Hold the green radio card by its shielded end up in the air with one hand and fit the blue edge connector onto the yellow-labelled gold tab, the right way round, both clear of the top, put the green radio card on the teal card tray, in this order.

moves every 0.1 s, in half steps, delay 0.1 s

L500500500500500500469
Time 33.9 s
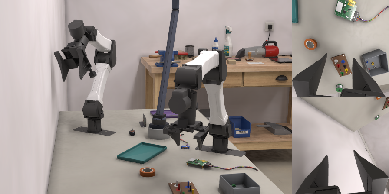C512 R430580709482553417592479467075 L539624630501600503589501455075

L498504522504498500500
L497508558508496497500
L499514599514494495500
L499516625517494492500
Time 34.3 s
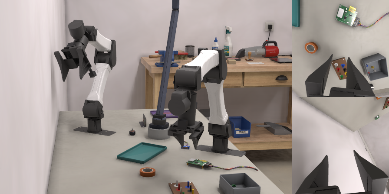C512 R430580709483553417592479467075 L539626640502600508590501457044

L500518635519494492500
L503518636521492492500
L503518636521492492500
L503520636521492490500
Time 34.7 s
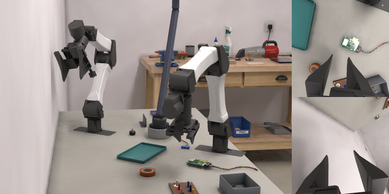C512 R430580709482553417592479467075 L540630665507597522592502461044

L503522636521492490500
L503522636521492490500
L502522630519492492500
L503522620517492492500
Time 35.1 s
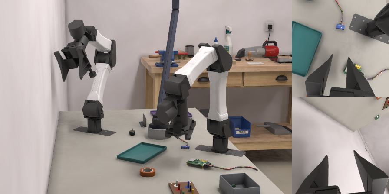C512 R429580709482553417592479467075 L540634690512593535594501466044

L505528598515494493500
L507536578512496495500
L509532551
hold
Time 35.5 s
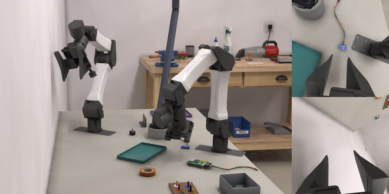C512 R430580709482553417592479467075 L541640706514589543595500468044

L501504508
hold
L500500504
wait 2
L500502504
L505510508502500502500
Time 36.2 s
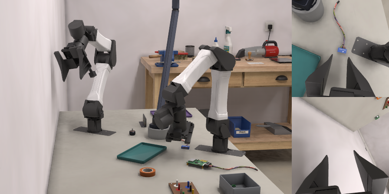C512 R430580709482553417592479467075 L541640706514589543595500468044

L509518513502504502500
L512524517502506502500
L512528517502504502500
L509528515
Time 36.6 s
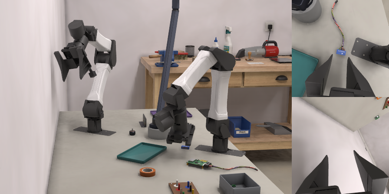C512 R430580709482553417592479467075 L543644709515589543594501466044

L509528515502502500500
L507526513
L507524513
L505520512502500500500
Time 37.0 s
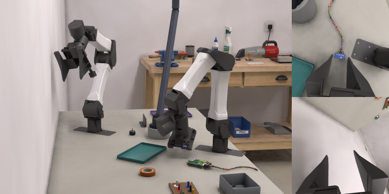C512 R430580709482553417592479467075 L545649711515589544594501465044

L503516508
L503510506
hold
L502506504
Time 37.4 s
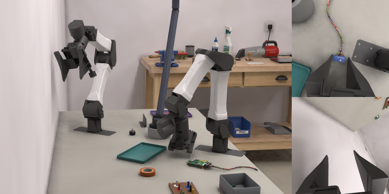C512 R430580709482553417592479467075 L545651712515589544594502465044

hold
hold
L502506504502500500460
L502506504502500500460
L502506504502500500460
hold
hold
L500506504502500500465
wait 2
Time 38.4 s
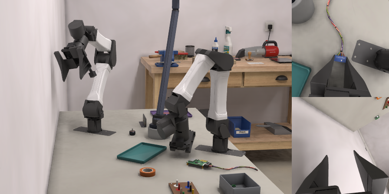C512 R430580709482553417592479467075 L545651712515588544594501465032

L500506502500500500500
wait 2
L493492489
L485478473500500498500
L474470458500500498500
L467472449
L465480445
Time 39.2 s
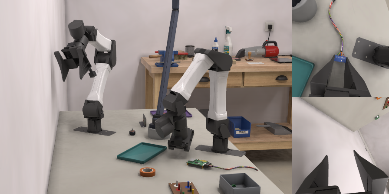C512 R430580709483553417592479467075 L542647707516588544594500465032

L467486443
L466496441500500498500
L466504441
L467518447
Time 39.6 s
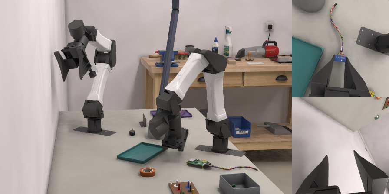C512 R430580709482553417592479467075 L536645696516588544594500465032

L470526455498498500500
L477530464
L485528473
L495526484
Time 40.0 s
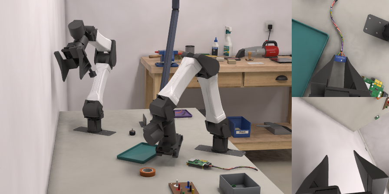C512 R430580709482553417592479467075 L530649689516589544594500466032

L501522494502500498500
L502518496500502498500
hold
hold
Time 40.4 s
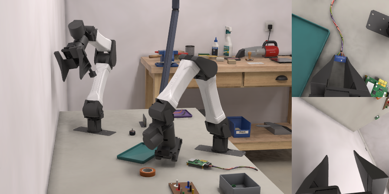C512 R430580709482553417592479467075 L530651688516588545594500466032

L501518494498500498511
hold
hold
hold
hold
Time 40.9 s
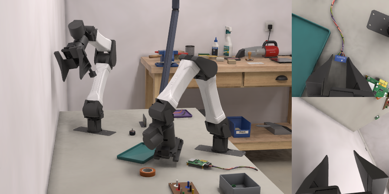C512 R430580709482553417592479467075 L530651688515588545594501467042

hold
R531520493502500502469 L502498498500502498500
R563540486504500504500 L500478500500500500500
R596562477506496503500 L500464496
R604570474508498503500 L499458494
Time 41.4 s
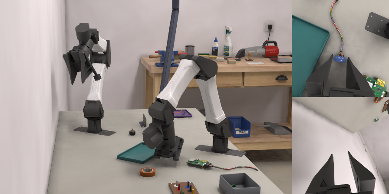C512 R440586706483555418593481467044 L530648688516587546594500467043

R610572476509498505500 L503458488498504502500
R613570480509498505500 L510460479498506502500
R617568481507498505500 L519468470500510500500
R617568479509498505500 L527476465502512500500
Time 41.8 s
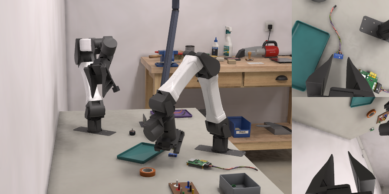C512 R461599702482559421593485468044 L532641685517588545593501464043

R621568479509498505500 L531484461502514500500
R620566477509498505500 L532490459502516500500
R620560475506498503500 L530494459502516498500
R620562471506498503500 L529494461504514498500
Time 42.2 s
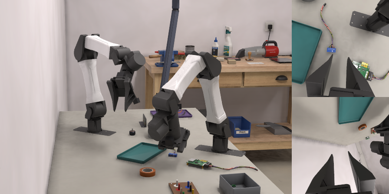C512 R483612697481563424594490468044 L538638678521587544589501455043

R620566473509496505500 L525496464504514500500
R618568475509496507500 L525496466502512500500
R618568475509498507500 L525498466502512500500
R614570475509498505500 L523498468502512500500
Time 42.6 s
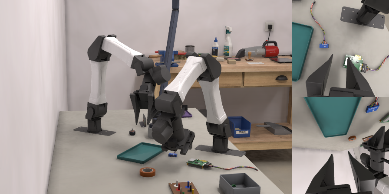C512 R505624692480566427595495469044 L542638671525586544585502448043

R608570478509498505500 L522500472502510500500
R599568483509498505500 L520504476502508500500
R581564487508498503500 L516512482500506500500
R559556489 L511518489500506500500
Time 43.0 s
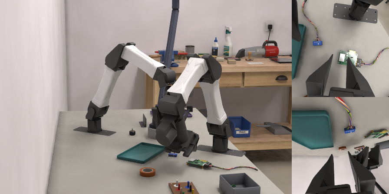C512 R524636688480569430596498470044 L546638667527586543582502443043

R534538495 L505516493
L504510498
hold
hold
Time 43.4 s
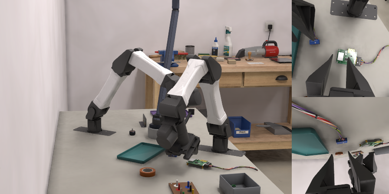C512 R528640687479569431596499471044 L546640666527586542582502442043

L504504500502500498483
hold
hold
hold
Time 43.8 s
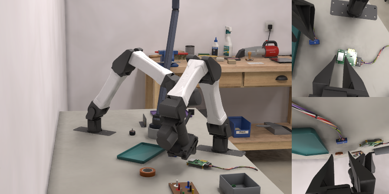C512 R528640687479569431596499471044 L546640666528586543582502442026

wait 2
R510512503502500496500 L504508500503502494500
R516522505503500494500 L504516500505502489500
R514532505 L504524498505500489500
R509540505504500498500 L502526498
R503542506 L500526498
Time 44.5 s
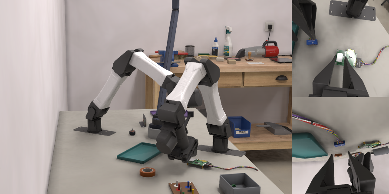C512 R530643687482571432595496471044 L547643666532583545581500442026

R503536506 L500524502
R502528504 L502520502
R502524502 L502516502
hold
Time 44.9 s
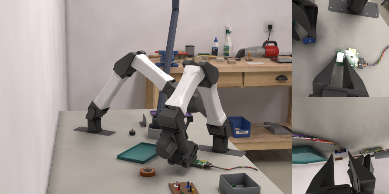C512 R530649687481571432595497470044 L547647666532584545581500442026

R503512506
hold
hold
hold
R500510504502500502460 L502506500500500498474
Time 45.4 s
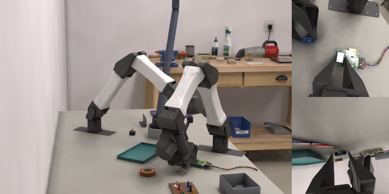C512 R530649688482571432595496470044 L547647666532583545581500442026

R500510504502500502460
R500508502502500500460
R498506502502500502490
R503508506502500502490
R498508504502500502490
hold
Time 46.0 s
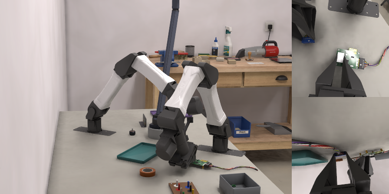C512 R530650687481571432595497470031 L547647666532583545581500442018

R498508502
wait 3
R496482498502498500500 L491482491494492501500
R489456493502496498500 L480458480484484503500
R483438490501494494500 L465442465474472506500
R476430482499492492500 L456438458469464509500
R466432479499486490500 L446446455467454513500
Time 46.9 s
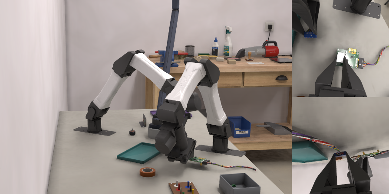C512 R528643686484572433596496473031 L542641662525589539588496452019

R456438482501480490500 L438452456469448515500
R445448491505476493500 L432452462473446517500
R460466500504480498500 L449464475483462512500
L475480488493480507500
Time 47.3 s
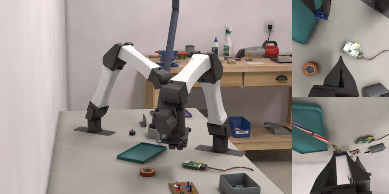C512 R520632683496574433598491485031 L531632654506596526599498483000

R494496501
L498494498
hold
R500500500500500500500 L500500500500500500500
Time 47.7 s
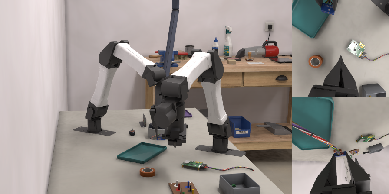C512 R518631684498574433599491487031 L529631653504597526599499488000

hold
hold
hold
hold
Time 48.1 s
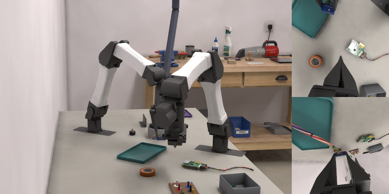C512 R518632684498574433599492487031 L529631654504597526599499488000

L513512509508510497526
L526524518518522494500
L536534523525534492500
L540534522525538492500
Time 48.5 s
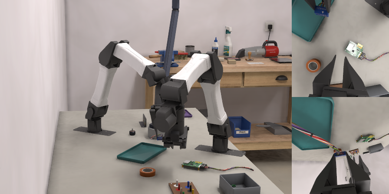C512 R518632684498574433599491487031 L533635656511594533597498475026

L540530520523536492500
L538526521522534494500
L530530515518528494500
L521532512514522497500
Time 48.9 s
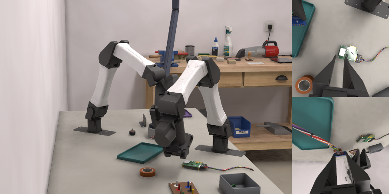C512 R518632684498574433599492487031 L539640659522588541589499455026

L511524507508514497500
hold
hold
hold
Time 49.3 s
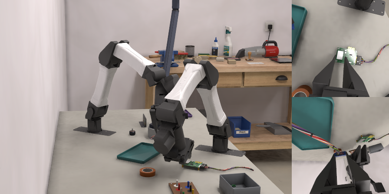C512 R518632684498574433599492487031 L541643660525587543587500450026

hold
L505514506504504496500
L505524510503506494500
L505530510504504496500
L503526506
L500522502
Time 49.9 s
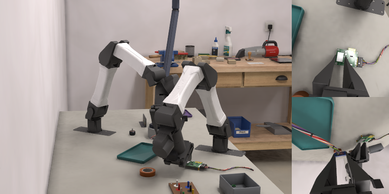C512 R518632684498574433599492487031 L541646661528586544586499448026

L502520500
L502514500
L500514502
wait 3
L500514500500502500474
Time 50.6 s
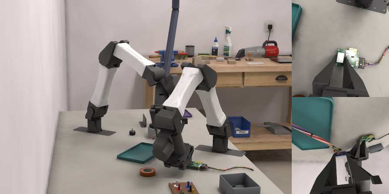C512 R518632684498574433599492487031 L541648661528585544586499448026

hold
hold
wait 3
R490496503500496500500 L497492494496498500500
R482494506500490500500 L493468489488492501500
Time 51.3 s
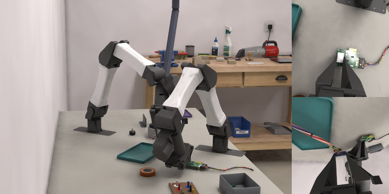C512 R518631684498574433599492488031 L541647661528585544586498449018

R477490510500486502500 L482452484480486504500
R477486510500484500500 L472446478473476509500
R477484510498482500500 L467452471467468511500
R475484508498480500500 L467460465465460513500
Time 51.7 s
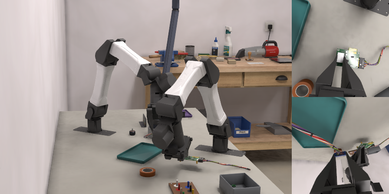C512 R514630686504574433600493498031 L537639658519592534592495461018

R471480509498478500500 L462464463469454515500
R467476507498476500500 L457462468473450517500
R461474508496472500500 L450458477482450520500
R455472508494468503500 L441452487488450521500
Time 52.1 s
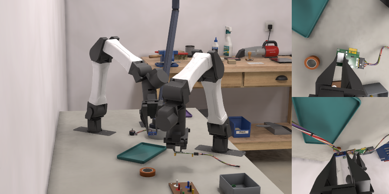C512 R507626687514574434599493513031 L529633652501598520600501492018

R447470511494464505500 L430444506500450524500
R441468513494460505500 L424438525510452523500
R436474520497458506500 L419442540522456522500
R432478528499458508500 L414450548530458519500
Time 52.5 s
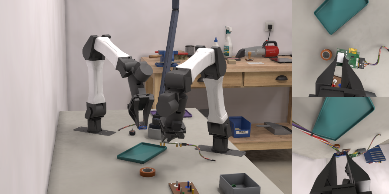C512 R497621690528573437593497538031 L515624655481596522596514523018

R432476528501456510500 L412464550532458519500
R432470524499454510500 L412474548530456517500
R441470513497458510500 L422484549527458512500
R456474502495464509500 L432488550527462508500
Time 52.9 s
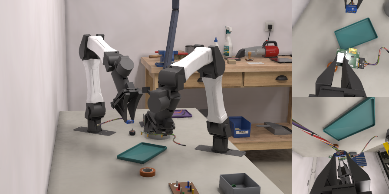C512 R484617694539575446578504562031 L499619664464588532584516552018

R481480486497474506500 L442488549524468504500
R498488476496482504500 L452486543520476504500
R506494479 L471486529514486503500
R503498490
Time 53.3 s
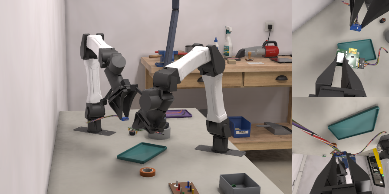C512 R482615691543575451569507572031 L491618671457583536574510566018

L497494506
hold
hold
hold
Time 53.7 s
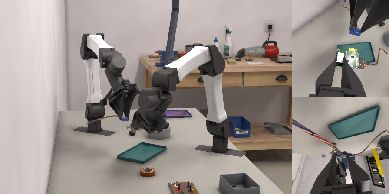C512 R482615691543575451569507572031 L490618671457582537574509567018

hold
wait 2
R507504493502500496500
R515512489501500492500
R520510482499502490500
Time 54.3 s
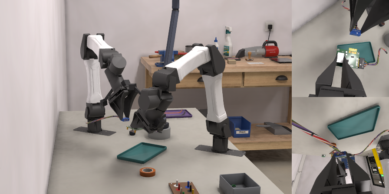C512 R484616691545575451569505572031 L490618671457582537574509567018

R522506480
R518502478
R516502480
R516500482
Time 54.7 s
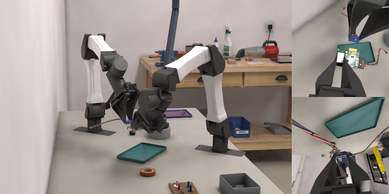C512 R487617687546574451570504571031 L490618671457582537574509567018

R515498485498500498500
R513496487
R509496487
hold
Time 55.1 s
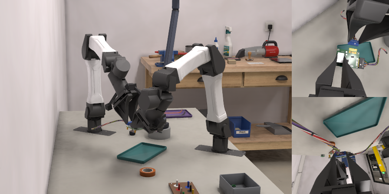C512 R489617685547573451570504571031 L490618671457582537574509567018

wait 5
R504498498
R504498500500500502500
R506500497
R506498497500500502500
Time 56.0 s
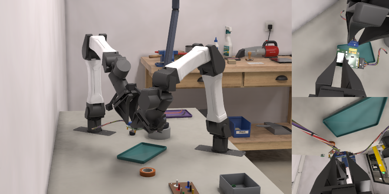C512 R489617685546574451570504571031 L490618671457582537574509567018

R505496493
R507494489498502500500
R509496489
R507498491498500500500
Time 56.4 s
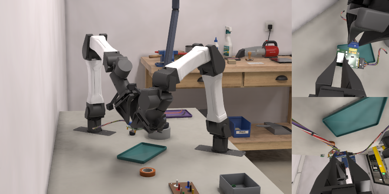C512 R490617684545574450570504571031 L490618671457582537574509567018

R507496491496500498500 L497492506
R509492489 L495490509502500504500
R511492487494498497500 L495488509
R513490487 L495488511504500504500
R513488487
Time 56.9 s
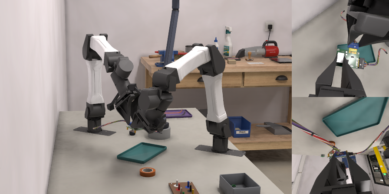C512 R490617684545574451570505571031 L490618671457582536574509567018

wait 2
R511492491496494496500 L495486509
R510496495498492496500 L493486507503500506500
R512498497500492496500
L493486507
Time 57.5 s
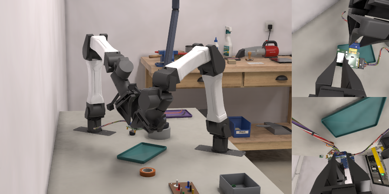C512 R490618685547575453568503573031 L490618671456582536574510567018

R509496491
L493486507503498506500
R505498491498500498500
R505496491
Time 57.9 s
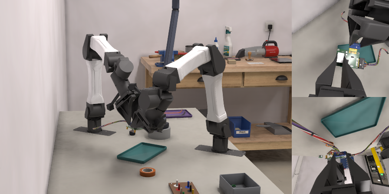C512 R491618685547575453568503573031 L490617671455582536573510568018

R509492487494502497500 L493486511504502504500
R512488483489504495500 L493488513506502503500
R512486481 L495488512
R512486479488500495500 L495490512
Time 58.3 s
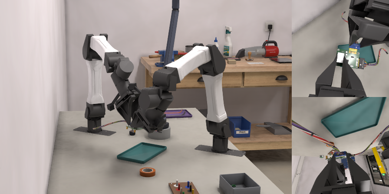C512 R491618685546575452570503571031 L490617671456582536573510567018

L495490514
hold
R514484481489500495500
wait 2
R510482479488504495500 L499494514506502501500
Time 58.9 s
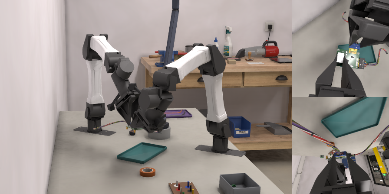C512 R491618685545575451570504571031 L490618671456582536573510567018

R506480479488508495500 L503496514506502499500
R506480477488508495500 L503498516506502497500
R506478477488504495500 L503498516
R508478477486502495500
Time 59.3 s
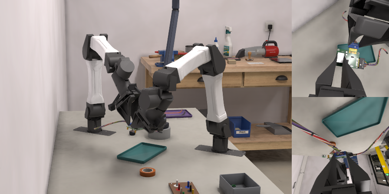C512 R490618684543574449573505568031 L491618671457583536573509567018

L501498514506502499500
R506480477488500495500 L501496516
R506478477488498495500
R508476477489494495500 L497492516506502501500
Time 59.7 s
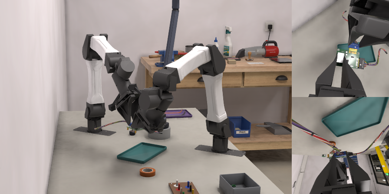C512 R490618684544574449572505569031 L491618671457583536573509567018

R508474475489492495500 L493490515506502503500
R508476477491494495500 L491488515507502505500
R510478479 L493488513
R512480481489498495500 L493488513
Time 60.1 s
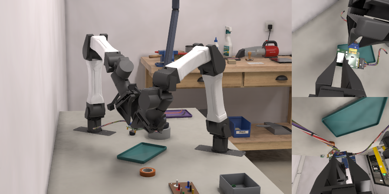C512 R490617684545575451570504571031 L490618671456582536573509567018

hold
R508480477
hold
R514478479 L493488513507502505500
R523472468485498491500 L490482519509502507500
R532464453479498486500 L484476526513504511500
R545446440468496481500 L477466538517504514500
R559428426457492474500 L472454549524506520500
R572408411449490469500 L465442561530508523500
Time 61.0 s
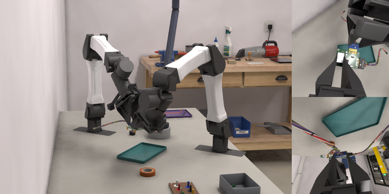C512 R491617684546574451570504571031 L490618671456582536573510568018

R585388400440486463500 L460432572537510529500
R593374393434486460500 L459424578541512530500
R596364391432484458500 L457420582543512532500
R596364391432484458500 L458420584
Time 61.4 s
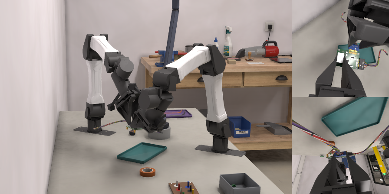C512 R492617683547573450570504571031 L489617672455581537573510568018

R593368395434484460500 L459424580541512530500
R571398415447488469500 L468440565532510523500
R548430435462492477500 L476458548524508516500
R528456455475496486500 L485472534515506511500
R508480475488500495500 L495486516506504503500
R491498495498502502500 L504498504500502498500
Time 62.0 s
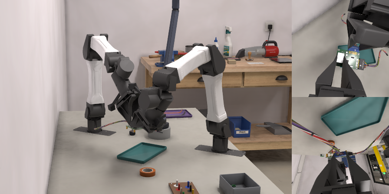C512 R491617682545574450571504571031 L490617671456582536573510568018

R481512514507504507500 L511508493495500494500
R480514518509504509500 L513510491493500493500
R481512516509504507500
R491504507504502504500 L504502502498502496500
R498496498498502500500 L501498508502502500500
R498494496498502500500 L503496506
R495496494
hold
hold
R497494494498502500512
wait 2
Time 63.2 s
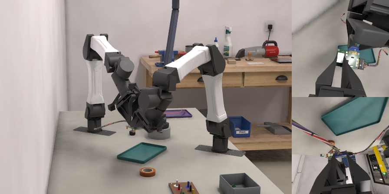C512 R491617682546574450570504571043 L490617671456582536573510567018

hold
hold
hold
hold
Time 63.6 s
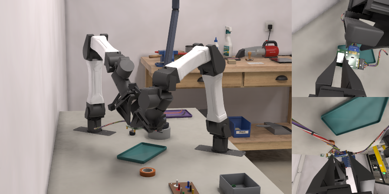C512 R491617682546574450570504571043 L490617671456582536573510567018

hold
hold
hold
R475478494496506500500
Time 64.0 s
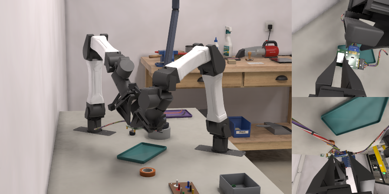C512 R491617682546574450570504571043 L490617671456582536573510567018

R455458490494510499500
R440436481486514497500
R435422466478516500500 L503500508
R442414459470516501500 L503506510500504498500
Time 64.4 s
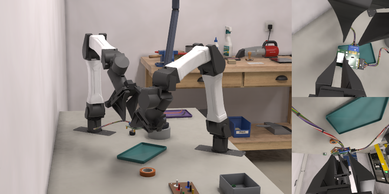C512 R483610681543571444575506566043 L490617671456582536573510568018

R450412454468514499500 L505516512499508494500
R454414454466514499500 L508534519501512492500
R457414450466516499500 L507550528505518488500
R465414447464514499500 L504556542505524486500
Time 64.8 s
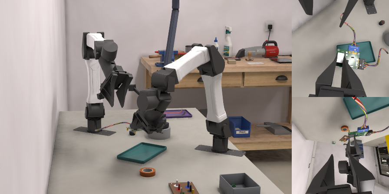C512 R474595672537558428581518556043 L490621673461584538577507563018

R475416444466512499500 L501554550505526484500
R487420443470510499500 L498548546499522488500
R497428444474508496500 L497544534495516492500
R497442448480504496500 L498530520496510496500
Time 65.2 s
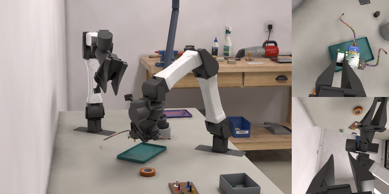C512 R470580662532542415585528545043 L490631681474587543586500551018

R496456458484500497500
R493472472 L501506506500502500500
hold
hold
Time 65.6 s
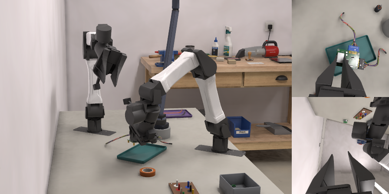C512 R470573656532534412585530542043 L490634683476588542587500549018

R500498496498500500500
hold
R498498496
hold
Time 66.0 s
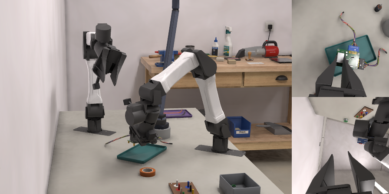C512 R470573656532533411586530542043 L490634683476588542587500549018

L500500502
L500512502502500502500
L498526504502502504500
L498538504
L498542504
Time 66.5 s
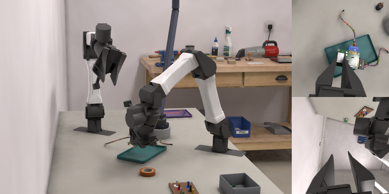C512 R470573655532533411586530542043 L490638683475587542587501548018

L500540504
L502538500
L500532504
L500528504
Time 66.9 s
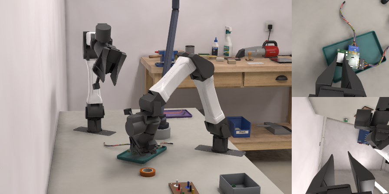C512 R470573655532533411586530542043 L490646683475587542588501548018

L500522502
L500518502
L502514500
L502514502502500500500
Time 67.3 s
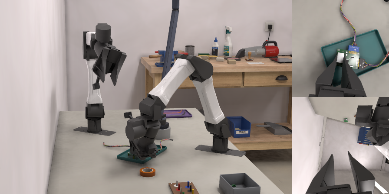C512 R470573655532533411586530542043 L490647683475587543587502549018

hold
hold
L502514502500500498510
hold
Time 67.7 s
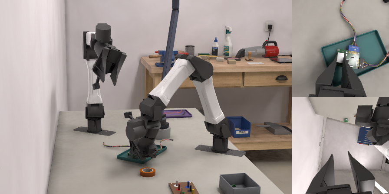C512 R470573655532533411586530542043 L490647683474586544587502548020

hold
hold
L504514500
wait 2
L500480500500502500500
L500448498
L506424499498500502500
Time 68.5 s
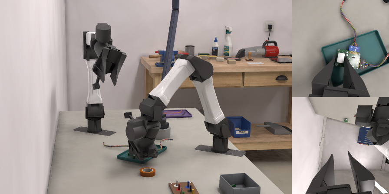C512 R470573655532533411586530542043 L490646683475586544587501549028

L516418503
L531430505
L539444508
L535452507
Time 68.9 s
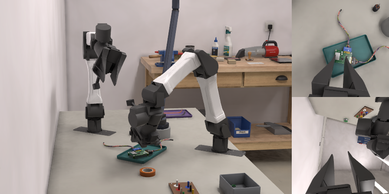C512 R470573655532533411586530542043 L494633684474586543587502549028

L527456506
L516472505
L506484501
hold
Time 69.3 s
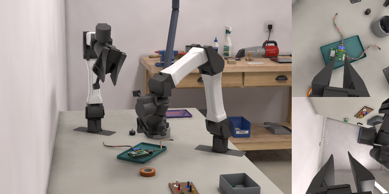C512 R470573655532533411585530542043 L498626685474586544587502549028

L500494496
hold
hold
hold
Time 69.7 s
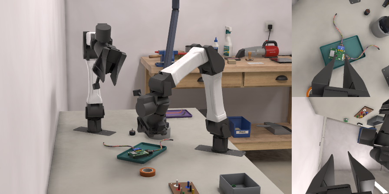C512 R470573655532533411586530542043 L498626685474586544587502549028

hold
hold
hold
hold
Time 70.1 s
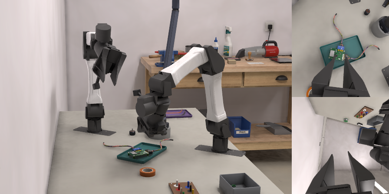C512 R470573655532533411586530542043 L498626685474586544587502549028

done
